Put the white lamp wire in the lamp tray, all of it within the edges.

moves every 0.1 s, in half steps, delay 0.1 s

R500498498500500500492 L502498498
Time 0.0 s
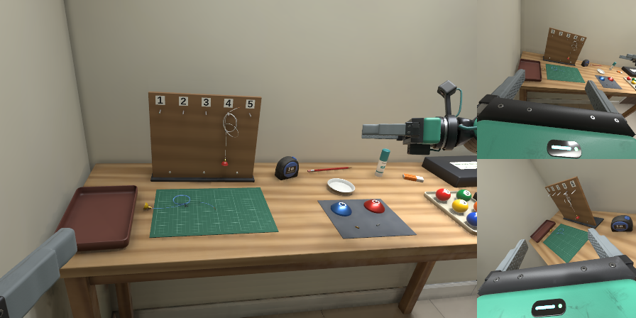C527 R569556403408519534539538584110e657597316 L457544293504518598600491498110e483604184

R488500504498504498500
R470502517496510494483
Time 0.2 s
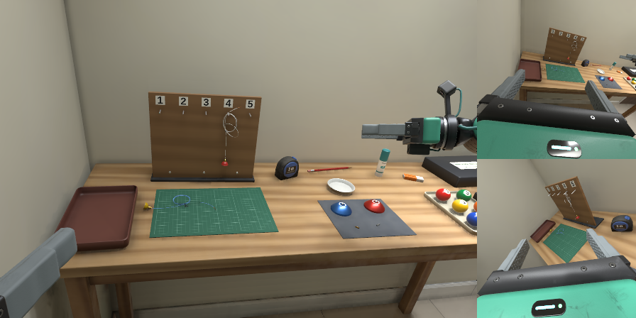C527 R568556403408520534540538583102e657597317 L457544293504519598600491498110e483604184

R451504531494516490500 L500500498
R433508542492522486486
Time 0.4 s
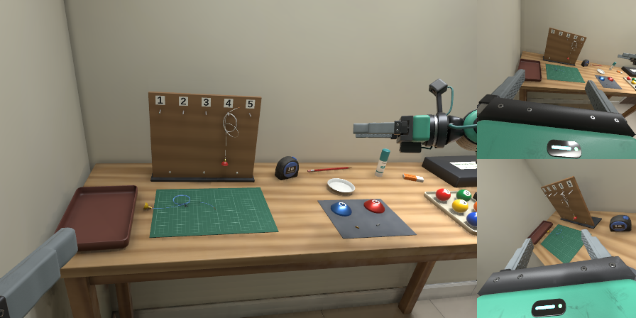C527 R562557407411524539546539580088e656597323 L457544293504519598600491498110e483604184

R423508548492526482500
R421508548490528482485e436500597
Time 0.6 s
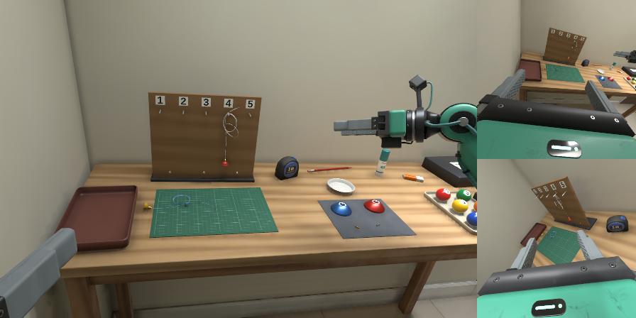C527 R556558411415530544553538576074e655596328 L457544293504519598600491498110e483604184

R423506548490528482500e420500596
R425506544490528482485e416494594
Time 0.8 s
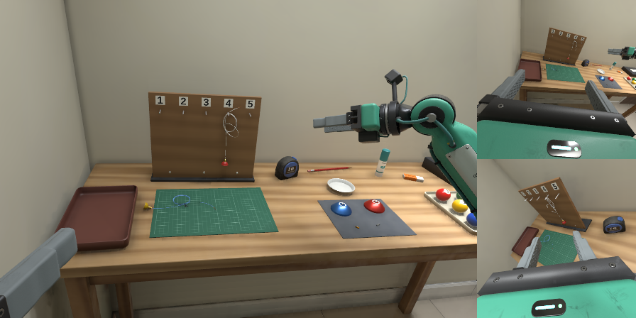C527 R545559418424539553565536567059e644596344 L457545293504519598600491498110e483604184

R429504540490530482500e412488590
R431504538490528482486e406484582
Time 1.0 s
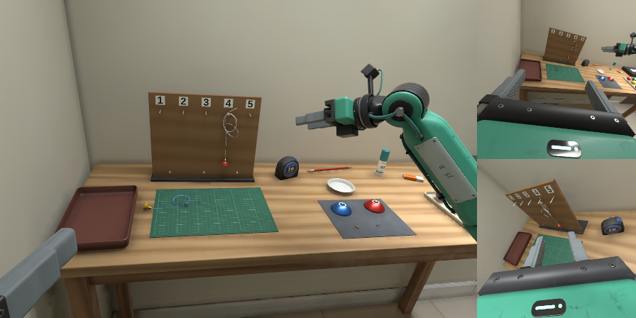C527 R538560421431544557572535560043e639596349 L457545293504519598600491498110e483604184

R433504534490528482500
R435504529490528482489
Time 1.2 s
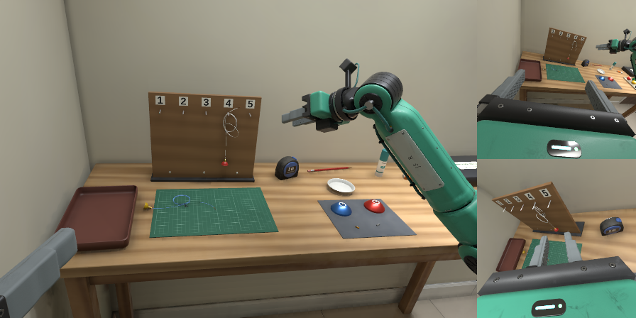C527 R529561427444553564582531548029e624593362 L457544293504519598600491498110e483604184

R435500525488526482500e403464566
R433498524488526480500e416446574
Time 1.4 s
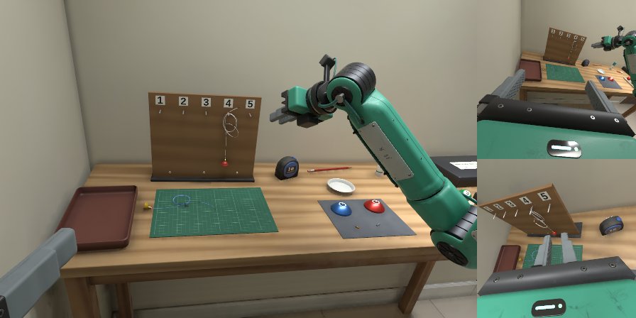C527 R521562430454559566589527537018e613589369 L457544293504519598600491498110e483604184

R436498519490526482500e436426579
R442496515490526482500e442418573
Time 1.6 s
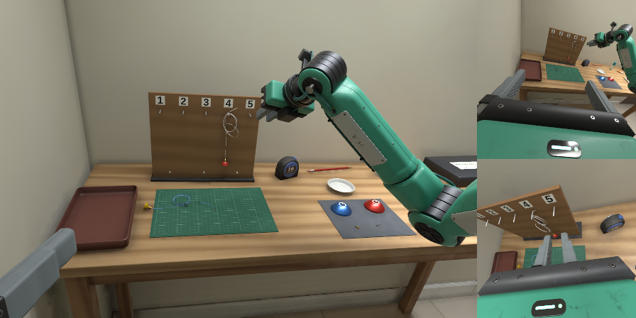C527 R516562432463564568593522529018e609586374 L457545293504519598600491498110e483604184

R456494511492520486500e445432551
R466494507494514490497e453454531
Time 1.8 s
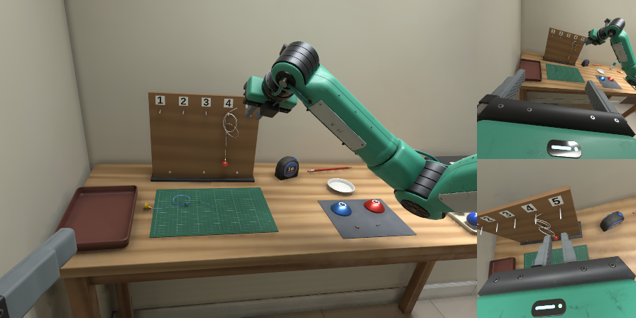C527 R509561435476569569597516517018e600573384 L457544293504519598600491498110e483604184

R480496502496508494497e468476515
Re484490506
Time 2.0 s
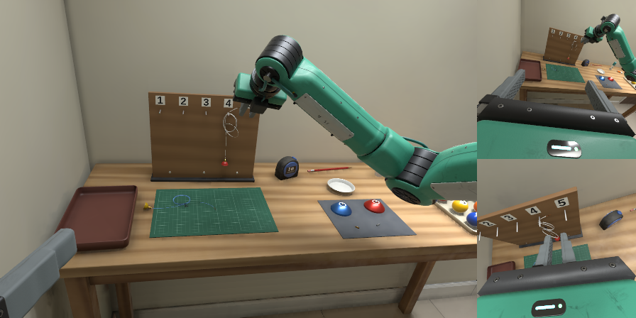C527 R507561436480570568598514514015e598571386 L457545293504519598600491498110e483604184

hold
hold
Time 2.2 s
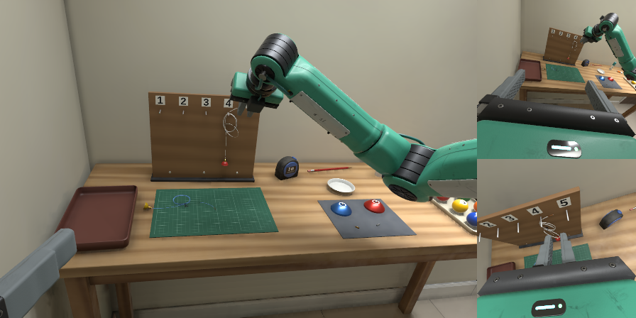C527 R506561436481571568598513513015e596570386 L457545293504519598600491498110e483604184

hold
hold
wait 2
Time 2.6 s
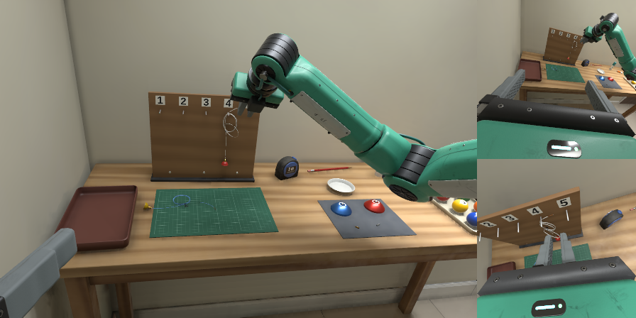C527 R506561436481571568598514514015e596570386 L457544293504519598600491498110e483604184

R502496496
hold
hold
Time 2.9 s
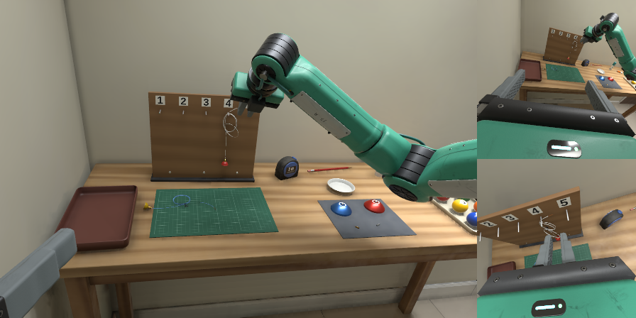C527 R507561435481571568598514514015e596570386 L457544293504519598600491498110e483604184

R500500500
R494510508e502490506
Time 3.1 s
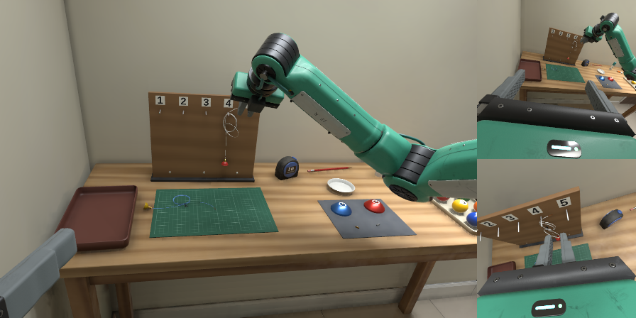C527 R506561436481571568598514514015e596570386 L457544293504519598600491498110e483604184

R488522518e508480512
R487526526e508476514
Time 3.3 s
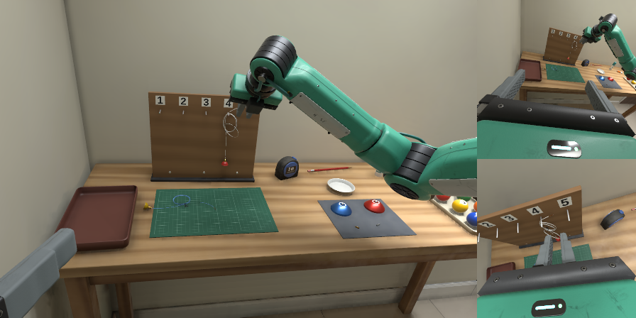C527 R506563437481571568598514514015e596569387 L457544293504519598600491498110e483604184

R487530528e506476514
R489526524e506476514
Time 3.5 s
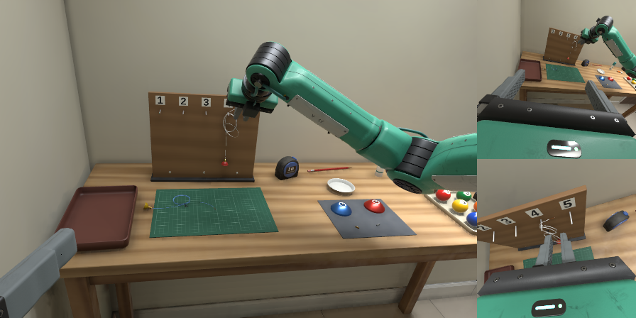C527 R504567441481571568598514513015e598565389 L457544293504519598600491498110e483604184

R490520520e506476514
R494516514e504482510
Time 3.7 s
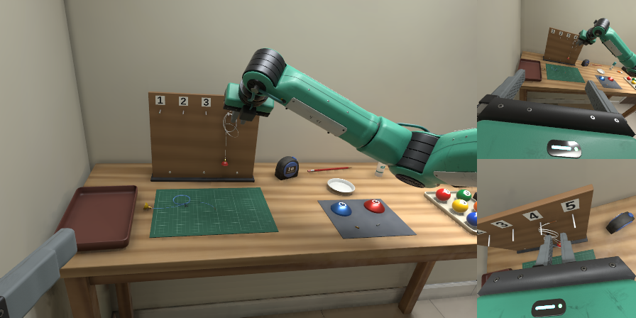C527 R503570444481571568598514513015e599562391 L457545293504519598600491498110e483604184

R496512512e500488506
R496512512e500488506
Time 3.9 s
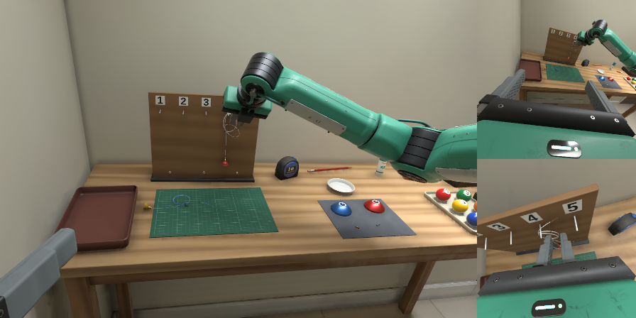C527 R502572446481571568598514513015e600561392 L457544293504519598600491498110e483604184

R496512512e498488506
R498506506
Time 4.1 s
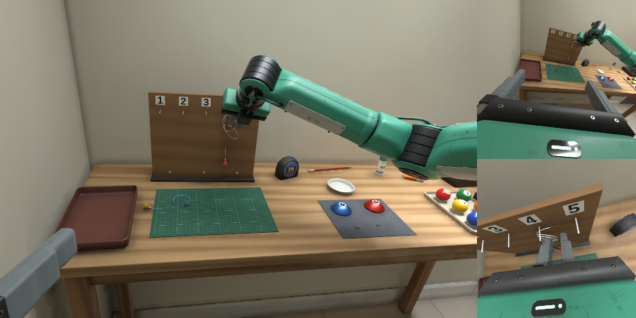C527 R502574447481571568598514513015e600560392 L457544293504519598600491498110e483604184

hold
hold
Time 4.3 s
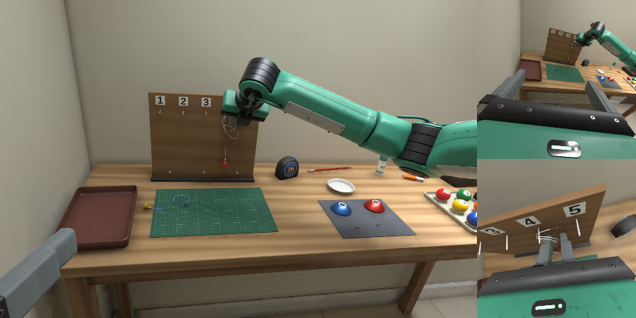C527 R502574448481571568598514513015e600559392 L457544293504519598600491498110e483604184

R502496498500500500485
hold
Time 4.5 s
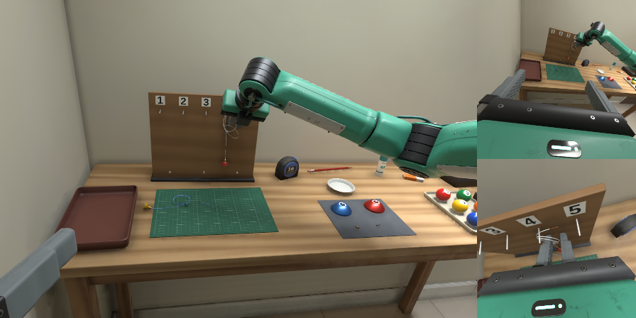C527 R502574448481571568598514513015e600560392 L457544293504519598600491498110e483604184

hold
hold
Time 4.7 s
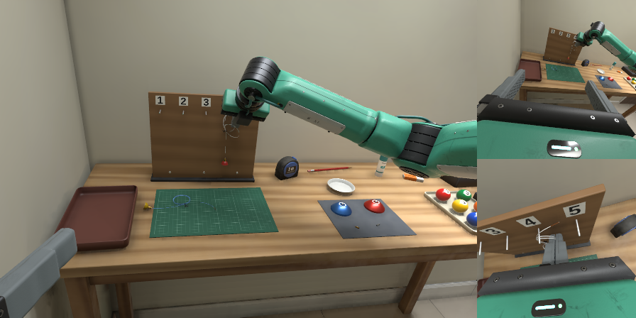C527 R502574448481571568598514513000e600559392 L457544293504519598600491498110e483604184

hold
hold
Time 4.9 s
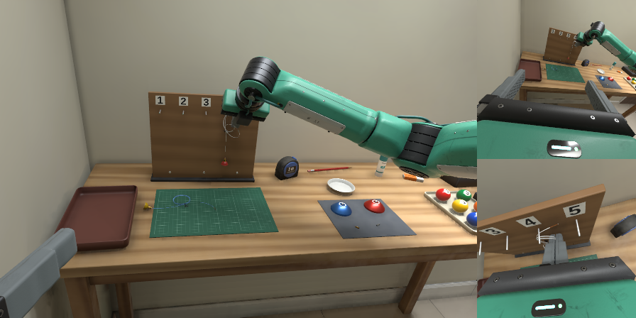C527 R502574448481571568598514513000e600559392 L457544293504519598600491498110e483604184

hold
hold
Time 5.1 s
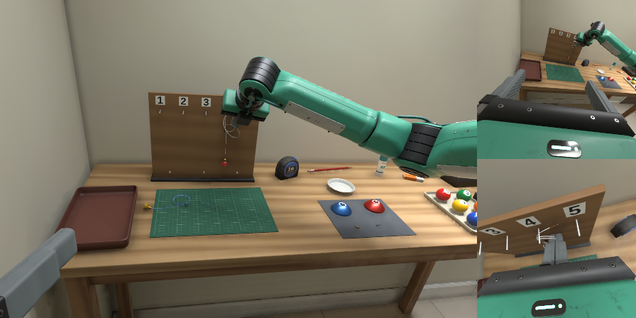C527 R502574448481571568598514513000e600559392 L457544293504519598600491498110e483604184

hold
hold
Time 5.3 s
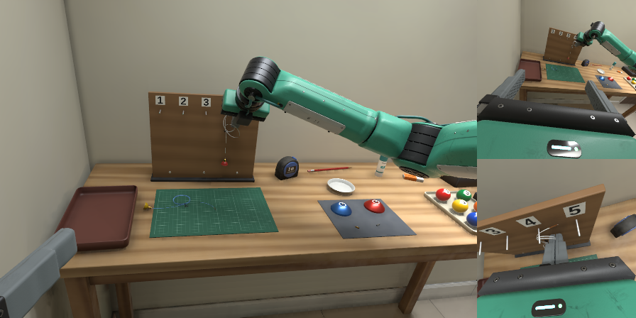C527 R502574448481571568598514513000e600559392 L457544293504519598600491498110e483604184

hold
hold
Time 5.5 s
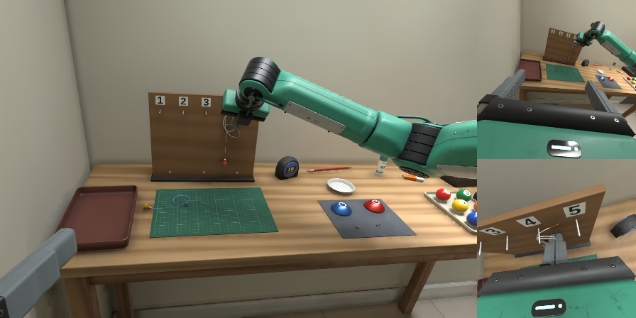C527 R502574448481571568598514513000e600559392 L457544293504519598600491498110e483604184

hold
hold
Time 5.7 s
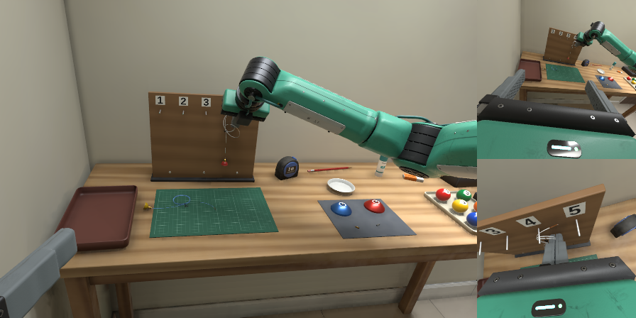C527 R502574448481571568598514513000e600559392 L457544293504519598600491498110e483604184

hold
hold
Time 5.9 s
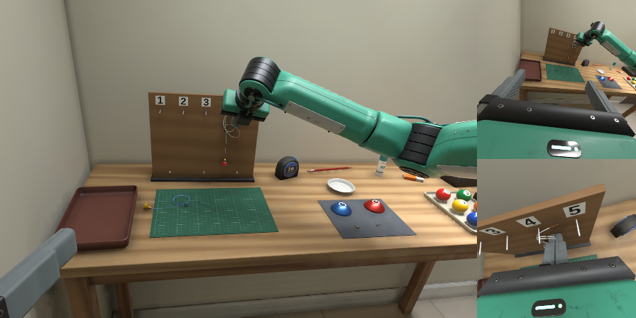C527 R502574448481571568598514513000e600559392 L457544293504519598600491498110e483604184

hold
hold
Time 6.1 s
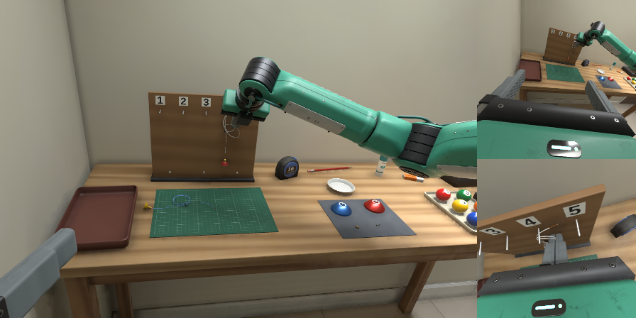C527 R502574448481571568598514513000e600559392 L457544293504519598600491498110e483604184

R502498494
R502498492
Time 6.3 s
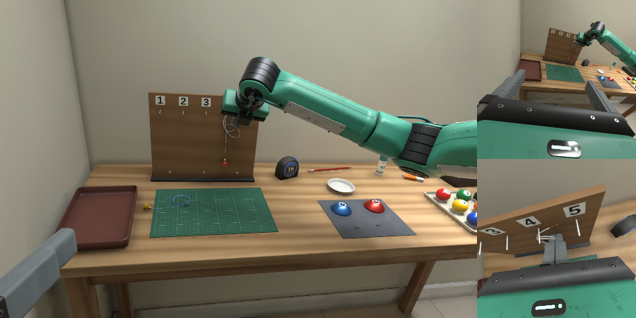C527 R502574448481571568598514513000e600559392 L457544293504519598600491498110e483604184

R502496488
R502494482
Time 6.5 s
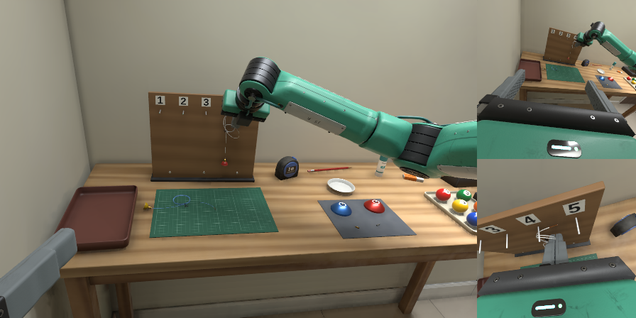C527 R502574446481571568598514513000e600560392 L457544293504519598600491498110e483604184

R497494472
R493492464e492492504
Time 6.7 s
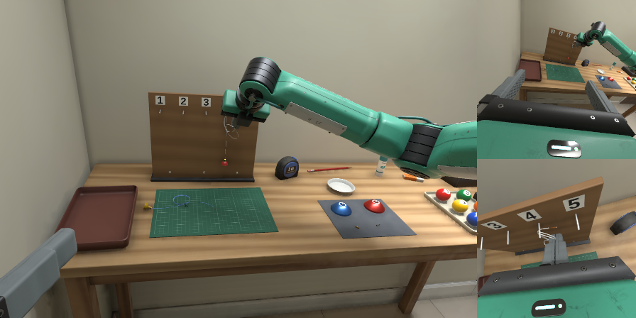C527 R502573445481571568598514513000e600560392 L457544293504519598600491498110e483604184

R483492454e486482508
R473492449e476480509
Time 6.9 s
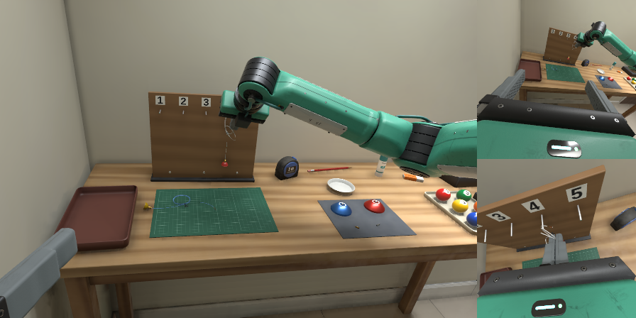C527 R500573441481571568598514513000e600559392 L457544293504519598600491498110e483604184

R461492441498498498500e462476509
R451492437e448474507
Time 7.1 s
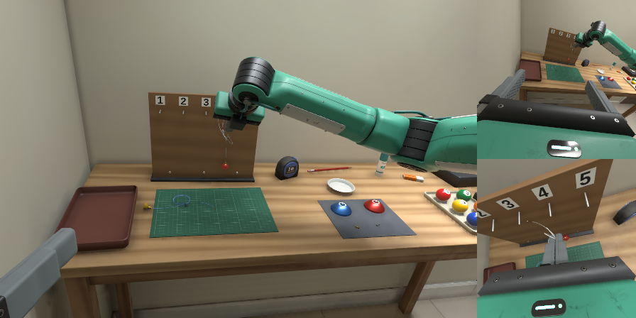C527 R497572435481571568598514513000e598557394 L457544293504519598600491498110e483604184

R439492433496496496500e436470505
R430496430492494494500e426462504
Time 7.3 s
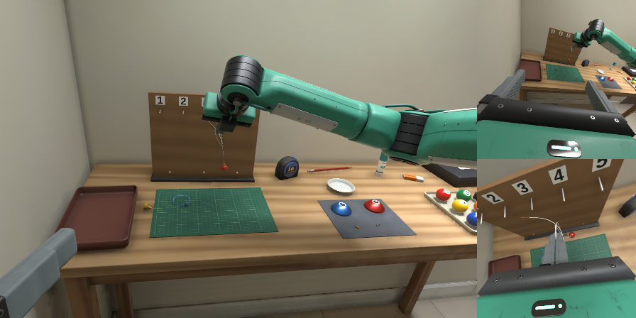C527 R489572426481572566598512515000e589552395 L457544293504519598600491498110e483604184

R424496430492494494500e418464498
R422496432492494494500e412464492
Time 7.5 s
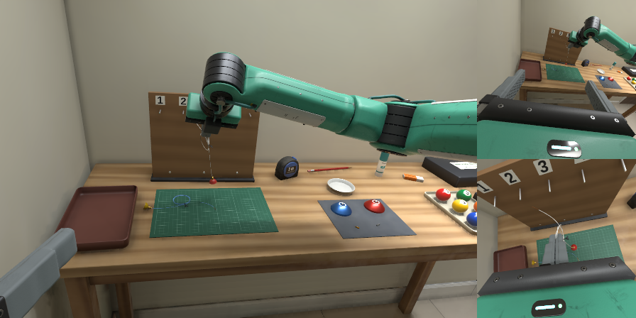C527 R480572419482575564598510516000e580548395 L457544293504519598600491498110e483604184

R420498432490494494500e414468486
R420498432490492494500e412466480
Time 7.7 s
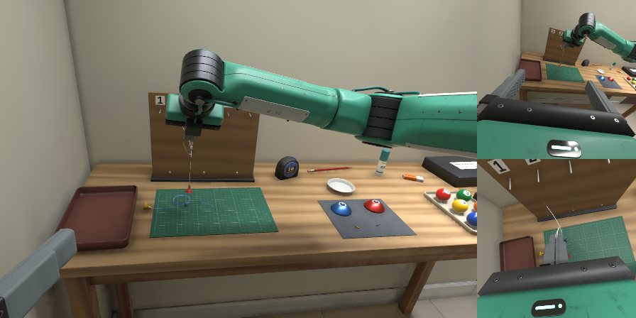C527 R471572412482577561598509518000e571544394 L457544293504519598600491498110e483604184

R420498430490492492500e411474472
R422498432490492492500
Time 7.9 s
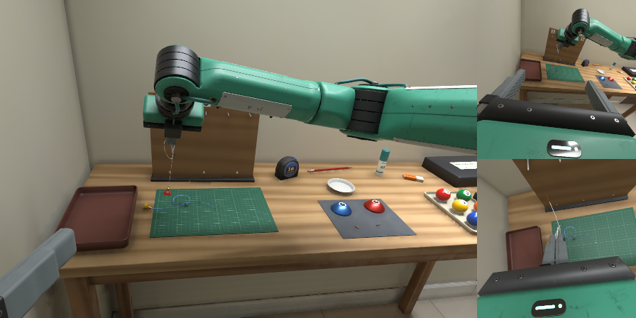C527 R462572404483580557598507521000e561541391 L457544293504519598600491498110e483604184

R423500434490492492500
R420498432490492492500
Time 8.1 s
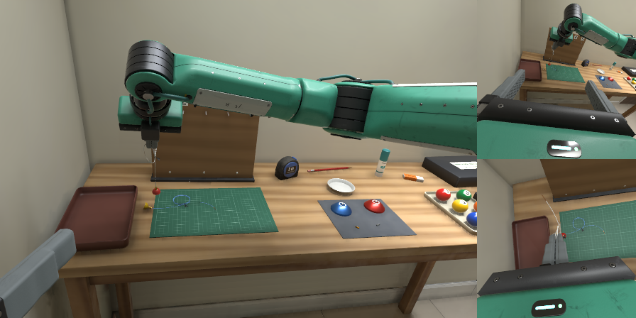C527 R453572397484583553597504523000e552540386 L457545293504519598600491498110e483604184

R425498434490492494500
R431500440492492494500
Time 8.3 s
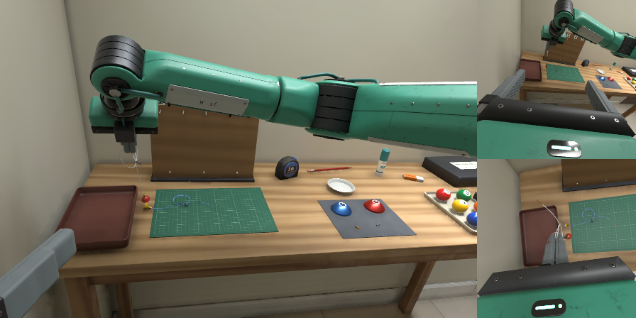C527 R446572392485585551597503525000e547539383 L457545293504519598600491498110e483604184

R441498447492494496500
R451498455494494496500
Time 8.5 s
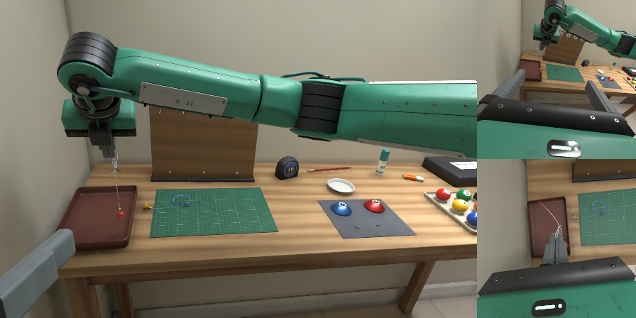C527 R438572385485587548596501528000e538538377 L457544293504519598600491498110e483604184

R463498467496496496500
R471498475496496498500
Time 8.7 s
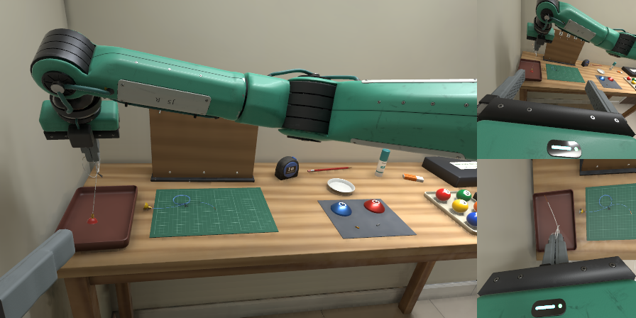C527 R433572381486588545596500529000e533537373 L457545292504519598600491498110e483604184

R484498484
R494498490
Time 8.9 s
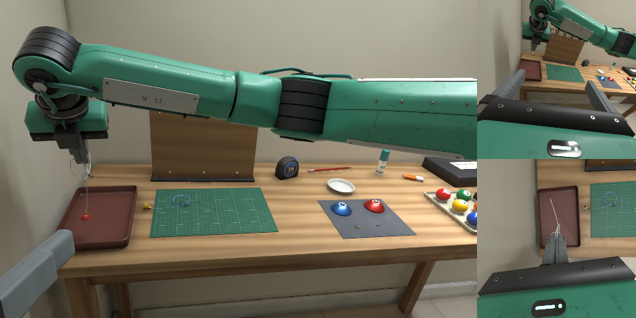C527 R430572379486589544595500530000e529536369 L457545292504518598600491498110e483604184

hold
R502498500
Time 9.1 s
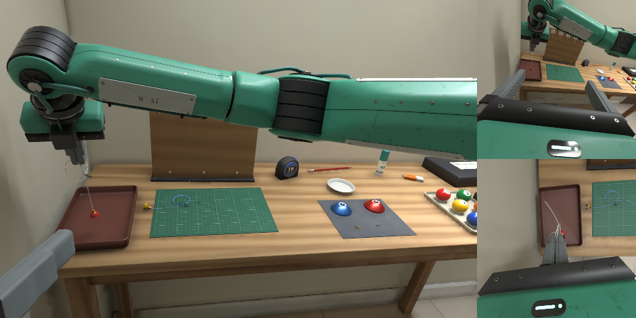C527 R429572378486589544595500530000e528536368 L457544292504518598600491498110e483604184

hold
hold
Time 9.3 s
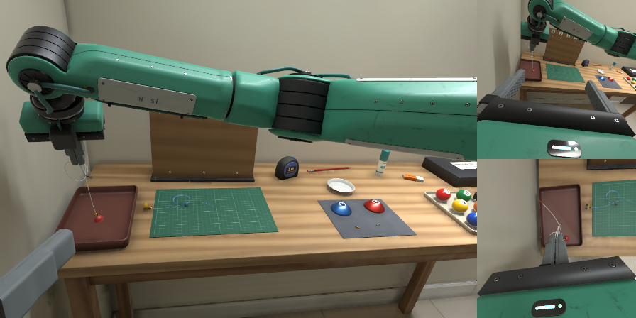C527 R429572378486589544595500530000e528536368 L457545292504518598600491498110e483604184

hold
hold
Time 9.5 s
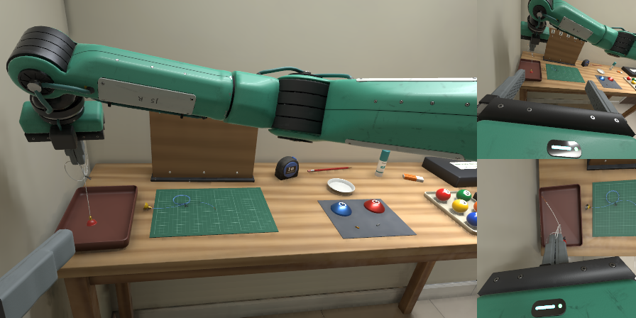C527 R429572378486589544595500530000e528536368 L457545292504519598600491498110e483604184

R504498502
hold
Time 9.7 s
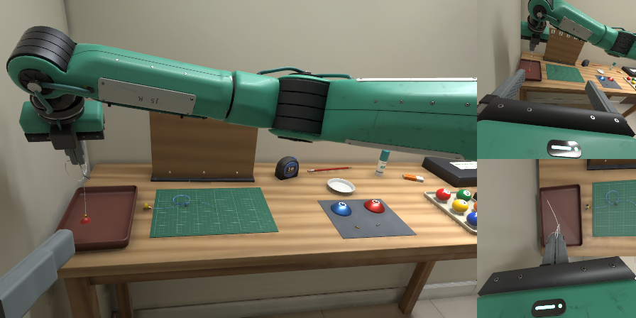C527 R429572378486589544595500530000e528536368 L457545292504518598600491498110e483604184

R504498502
hold
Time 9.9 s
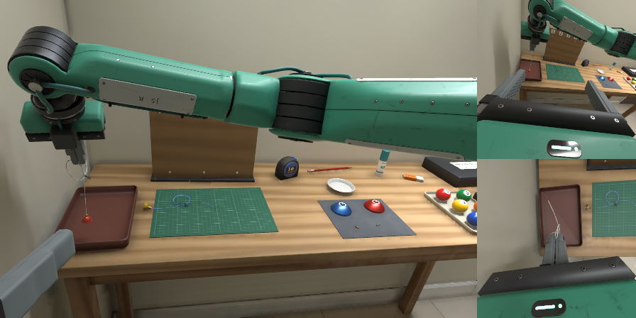C527 R429572378486589544595500530000e528536368 L457545292504519598600491498110e483604184

hold
hold
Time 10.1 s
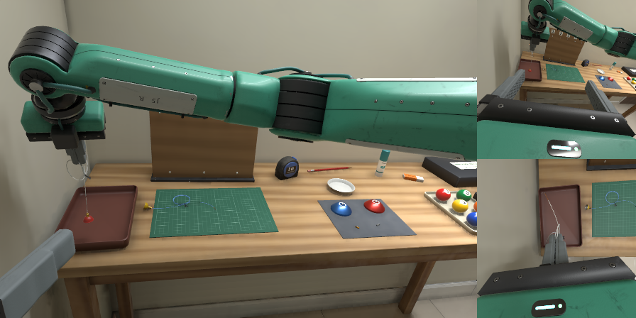C527 R429572378486589544595500530000e528536369 L457545292504519598600491498110e483604184

hold
hold
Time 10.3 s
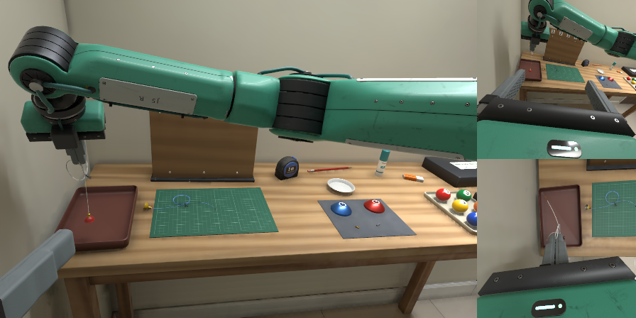C527 R429572378486589544595500530000e528536369 L457545292504518598600491498110e483604184

hold
hold
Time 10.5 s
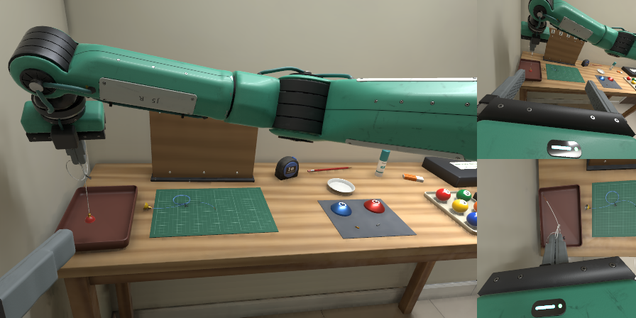C527 R429572378486589544595500530000e528536369 L457544292504518598600491498110e483604184

hold
hold
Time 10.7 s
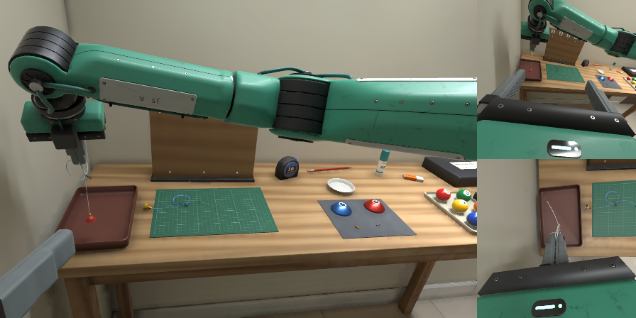C527 R429572378486589544595500530000e528536369 L457544292504518598600491498110e483604184

hold
hold
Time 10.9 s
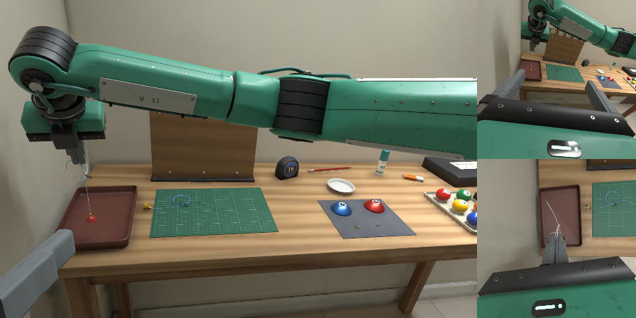C527 R429572378486589544595500530000e528536369 L457544292504518598600491498110e483604184

hold
hold
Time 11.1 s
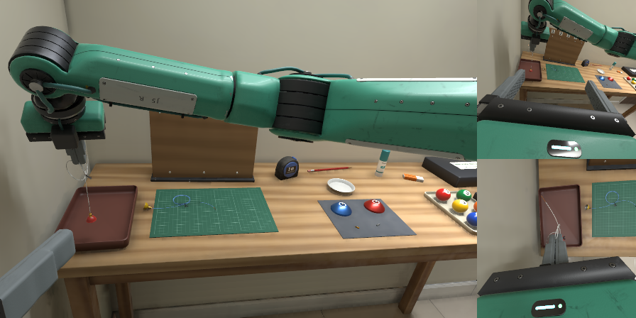C527 R429572378486589544595500530000e528536369 L457545292504518598600491498110e483604184

hold
hold
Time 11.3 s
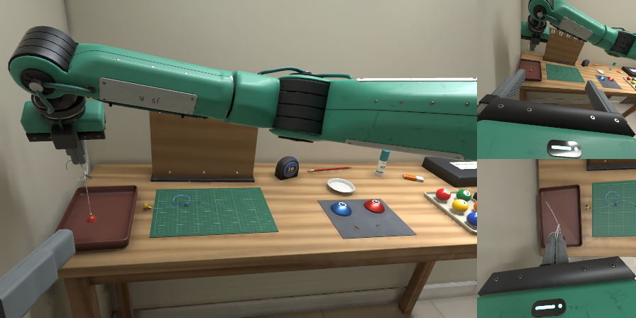C527 R429572378486589544595500530000e528536369 L457545292504518598600491498110e483604184

hold
R504502500
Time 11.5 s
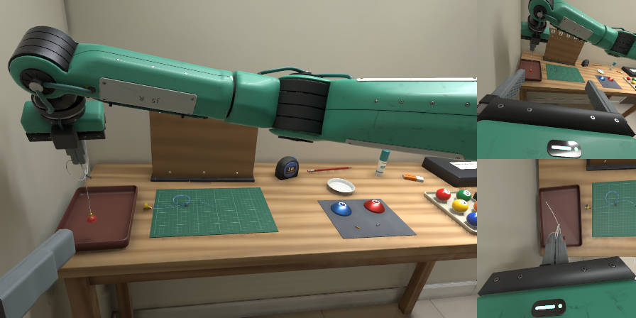C527 R429572378486589544595500530000e528536369 L457545292504518598600491498110e483604184

R504510500498500498500
R502524502
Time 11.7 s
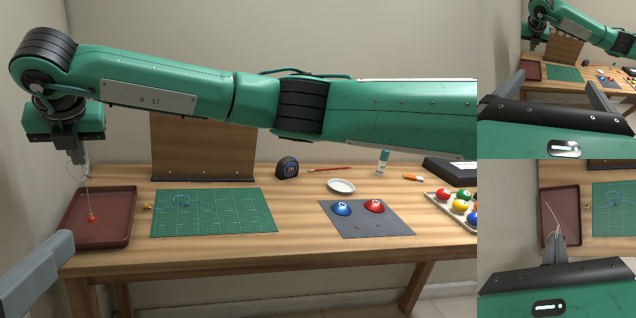C527 R429573378486589544595500530000e528536369 L457544292504518598600491498110e483604184

R502536504
R502548508498500500500
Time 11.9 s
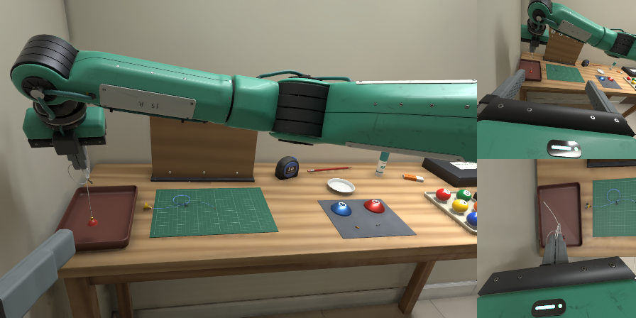C527 R429578379487589543595500530000e528538368 L457545292504518598600491498110e483604184

R502554514496500500500
R502556522496498498500
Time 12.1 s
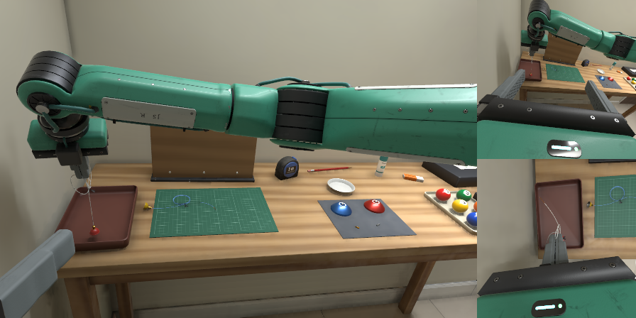C527 R429584380487590542595500530000e529541368 L457545292504519598600491498110e483604184

R503554528496498498500
R503552534496500500500
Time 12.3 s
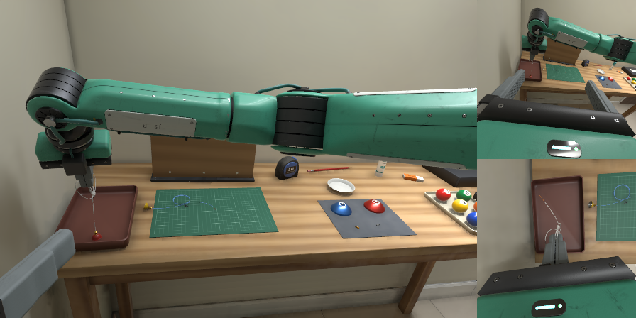C527 R429589383487591541595499531000e529542367 L457545292504519598600491498110e483604184

R501548538496500500500
R499546538496500500500
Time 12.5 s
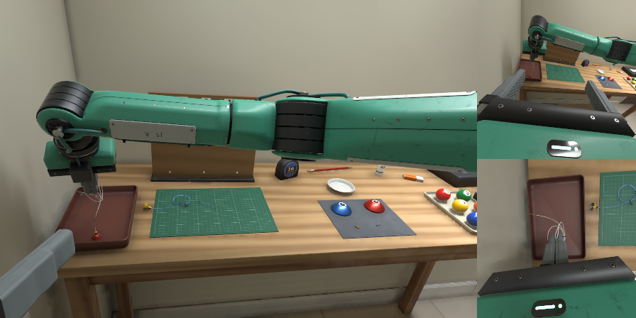C527 R429595387488591539595500531000e529544367 L457545292504519598600491498110e483604184

R499546536496500500500
R501544532
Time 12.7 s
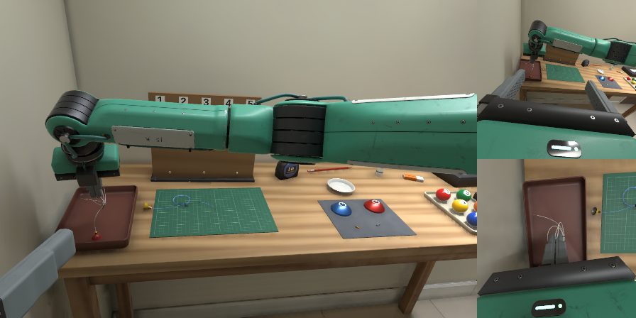C527 R429600391488592538595500531000e529545366 L457544292504519598600491498110e483604184

R501542528
R501540526500500500500
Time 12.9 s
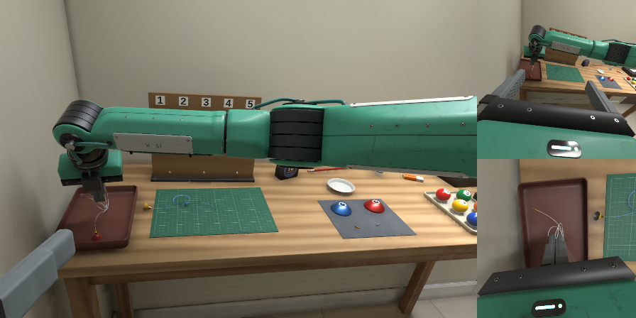C527 R429606395488592537595500531000e528547364 L457545292504519598600491498110e483604184

R500538522
R500532518
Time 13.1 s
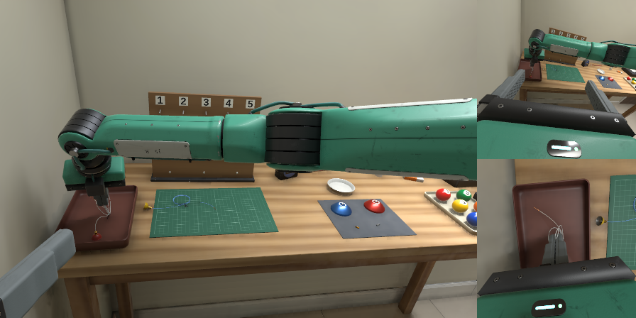C527 R429611398488592537595500531000e526548361 L457544293504519598600491498110e483604184

R500526514
R502516508
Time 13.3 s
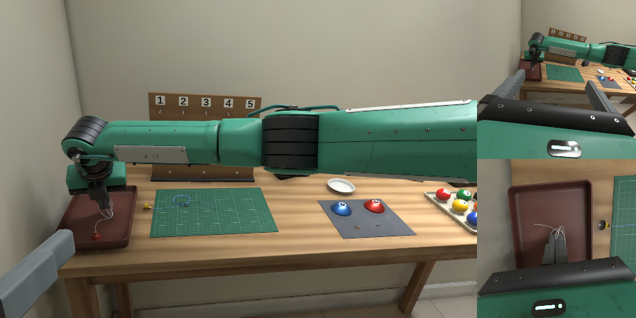C527 R428613400488592537595500531000e525548360 L457545292504519598600491498110e483604184

R504508504500500500500
R504502504
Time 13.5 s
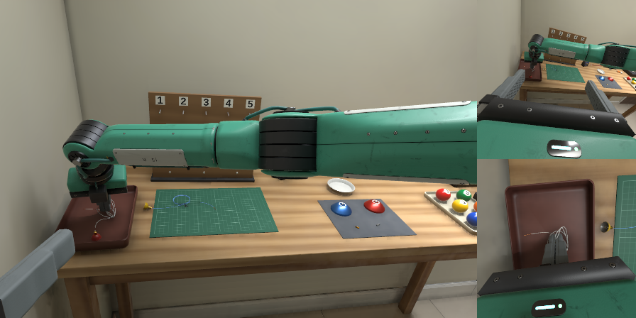C527 R428615401489592537595499531000e524548359 L457544292504519598600491498110e483604184

hold
hold
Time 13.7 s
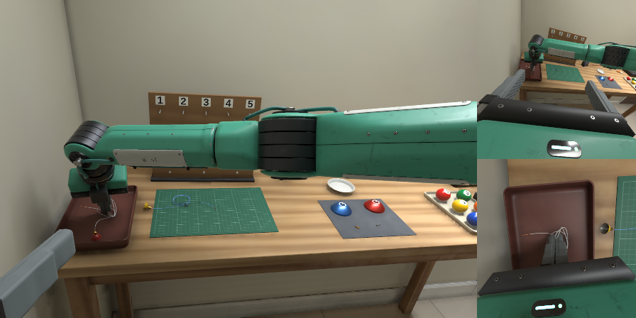C527 R428616401488592537595499531000e524548358 L457544292504518598600491498110e483604184

hold
hold
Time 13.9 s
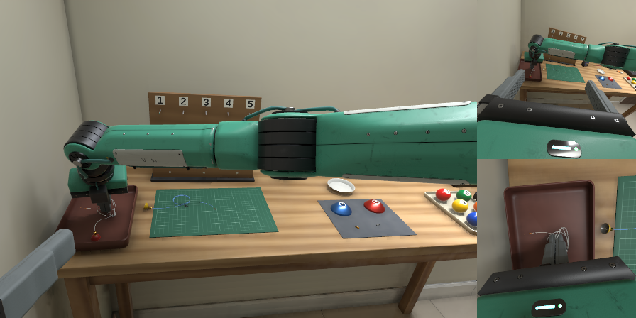C527 R428616401488592537595499531000e524548358 L457545292504518598600491498110e483604184

hold
R504498498
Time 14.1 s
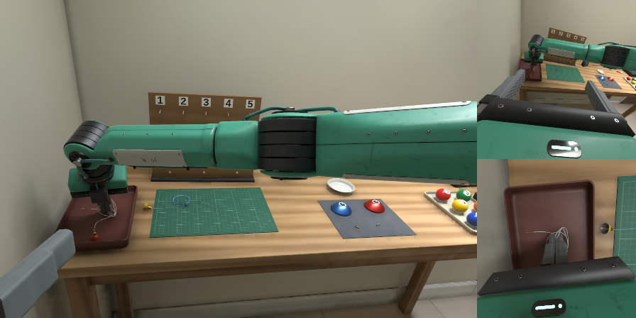C527 R428616401488592537595499531000e524548358 L457545292504519598600491498110e483604184

hold
R504496498
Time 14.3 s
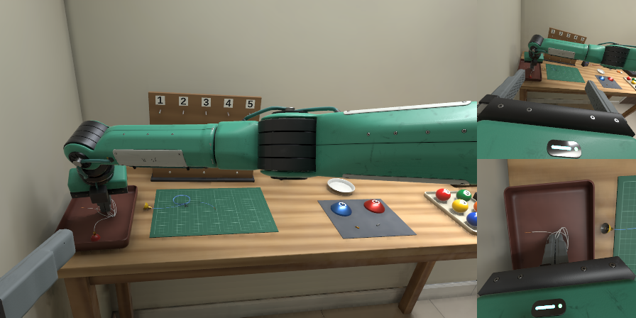C527 R428616401488592537595499531000e524548358 L457545292504519598600491498110e483604184

R504496498
hold
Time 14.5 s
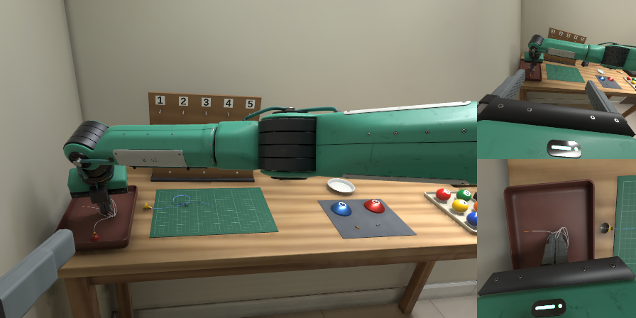C527 R428615401488592537595499531000e524548358 L457545292504519598600491498110e483604184

hold
hold
hold
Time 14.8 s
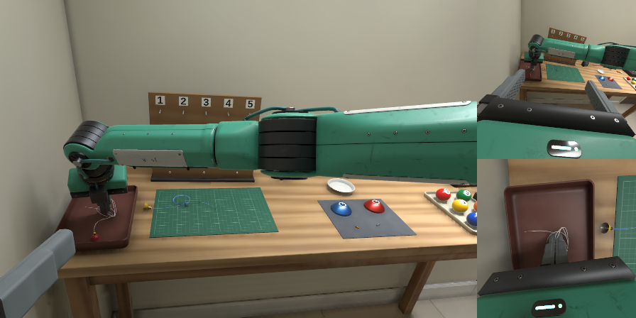C527 R428615401488592537595499531000e524548358 L457545292504519598600491498110e483604184

hold
hold
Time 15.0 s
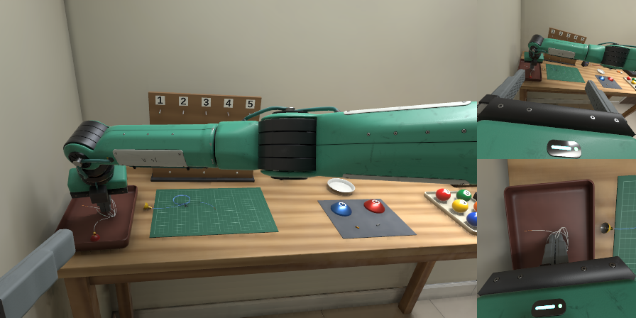C527 R428616401488592537595499531000e524548358 L457545292504518598600491498110e483604184

hold
hold
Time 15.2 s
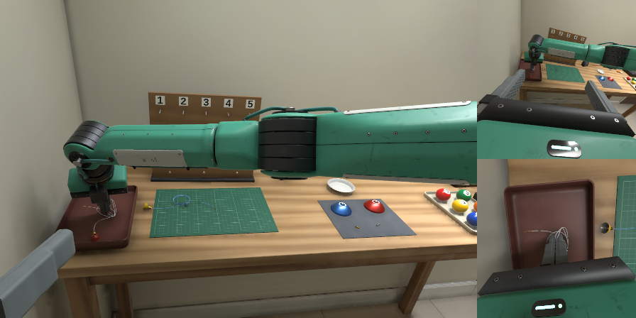C527 R428616401488592537595499531000e524548358 L457544292504518598600491498110e483604184

hold
hold
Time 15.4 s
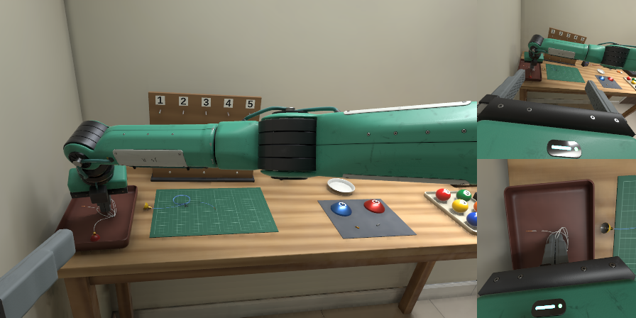C527 R428616401488592537595499531000e524548358 L457544292504518598600491498110e483604184

hold
hold
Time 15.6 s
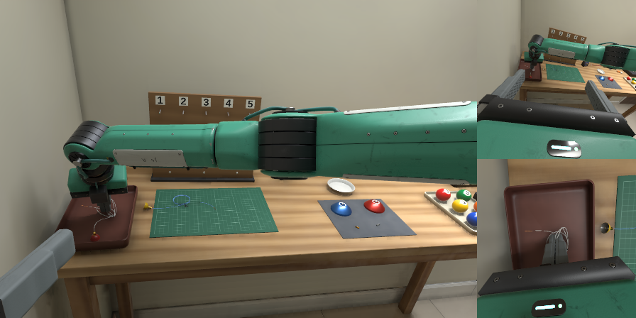C527 R428616401488592537595499531000e524548358 L457545292504518598600491498110e483604184

R504498500500500500514
hold
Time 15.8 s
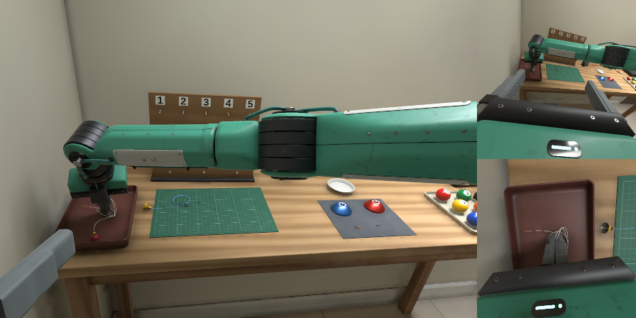C527 R428616401489592537595499531002e524548358 L457544292504518598600491498110e483604184

hold
R504496498
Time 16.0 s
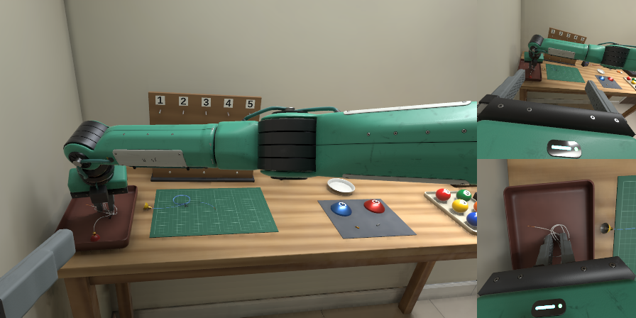C527 R428616401489592537595499531014e524548358 L457545292504518598600491498110e483604184

R504494496
R506478492
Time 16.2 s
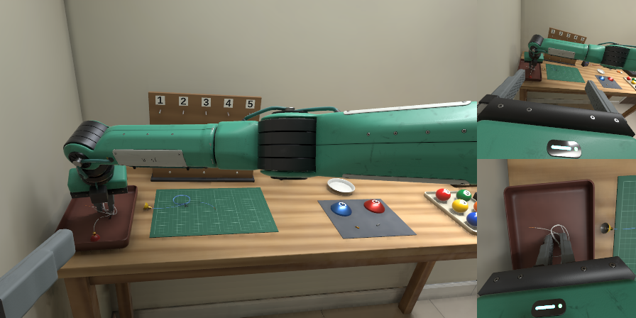C527 R428615401489592537595499531014e524548358 L457545292504518598600491498110e483604184

R510460486500500500504
R512448482
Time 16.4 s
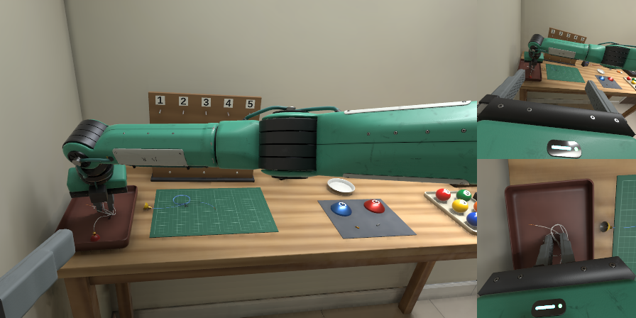C527 R429613399489592537595499531014e526547361 L457545292504518598600491498110e483604184

R512442478500500500516
R513430474
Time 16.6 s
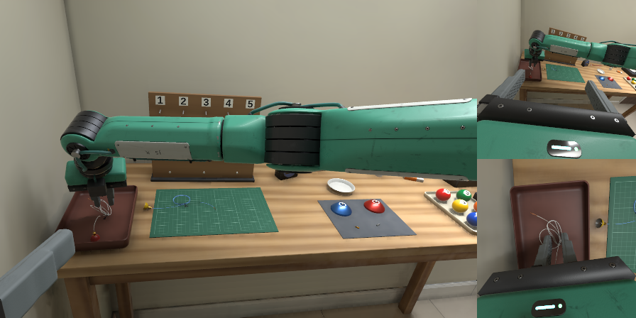C527 R430607397489592537595499531028e528546365 L457544292504518598600491498110e483604184

R513420470500500500518
R513416468
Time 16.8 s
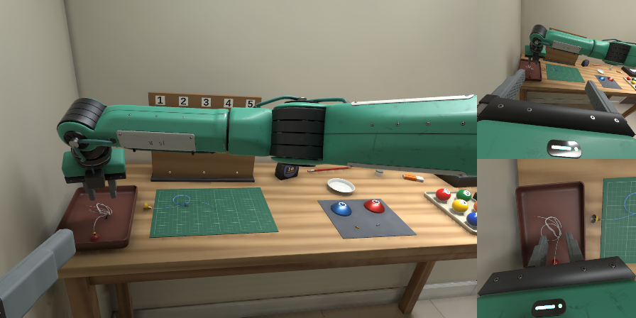C527 R431599394488592537595499531042e530544368 L457545292504518598600491498110e483604184

R515416468500500500509e504480514
R513428474
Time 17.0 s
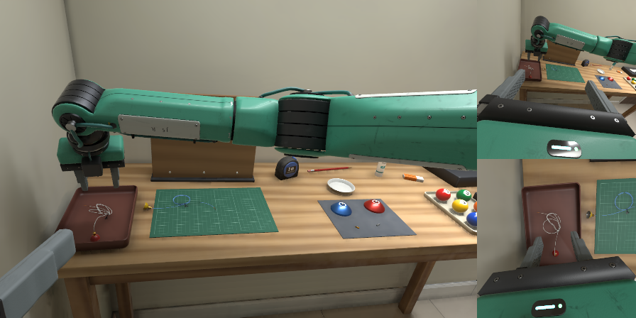C527 R432590390488592537595500531059e532541370 L457544292504518598600491498110e483604184

R510448482
R504472490
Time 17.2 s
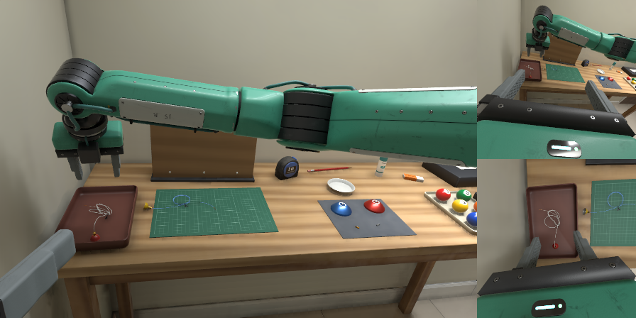C527 R433583388488592537595500531060e532540371 L457544292504518598600491498110e483604184

hold
hold
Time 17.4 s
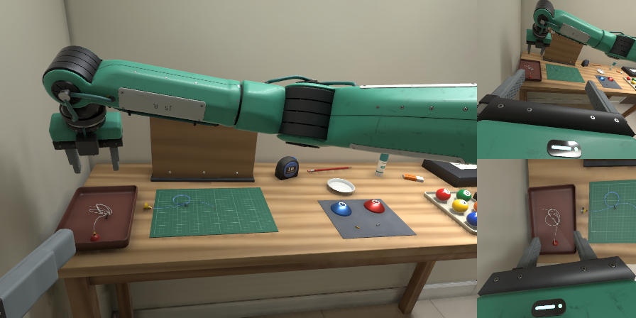C527 R433581387488592537595500531060e532539371 L457544292504518598600491498110e483604184

hold
hold
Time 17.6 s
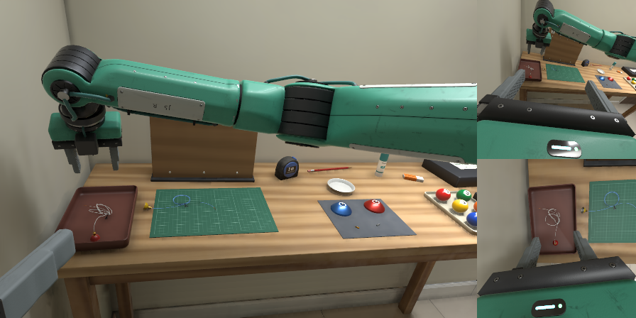C527 R433581387488592537595499531060e532539371 L457545293504519598600491498110e483604184

hold
hold
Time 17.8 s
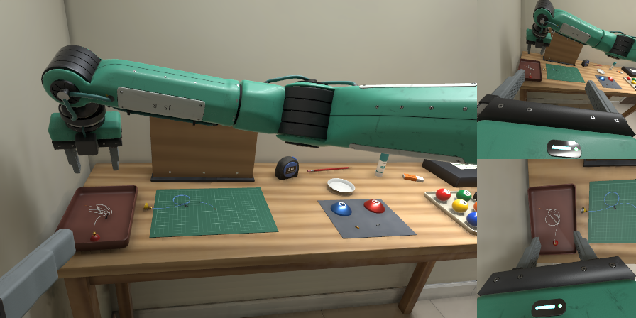C527 R433581387488592537595499531060e532539371 L457544293504519598600491498110e483604184

hold
hold
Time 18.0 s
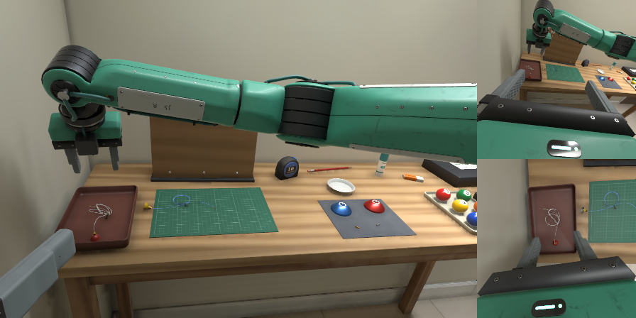C527 R433581387488592537595499531060e532539371 L457544292504519598600491498110e483604184

hold
hold
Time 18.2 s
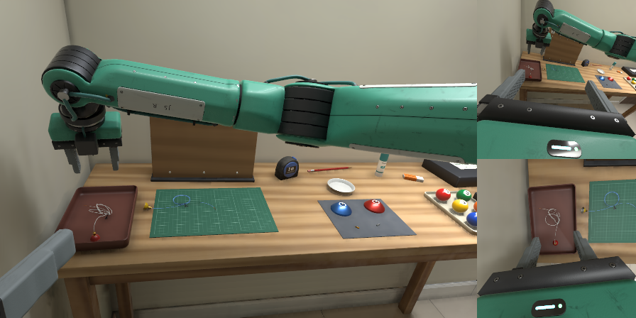C527 R433581387488592537595499531060e532539371 L457545293504519598600491498110e483604184

done
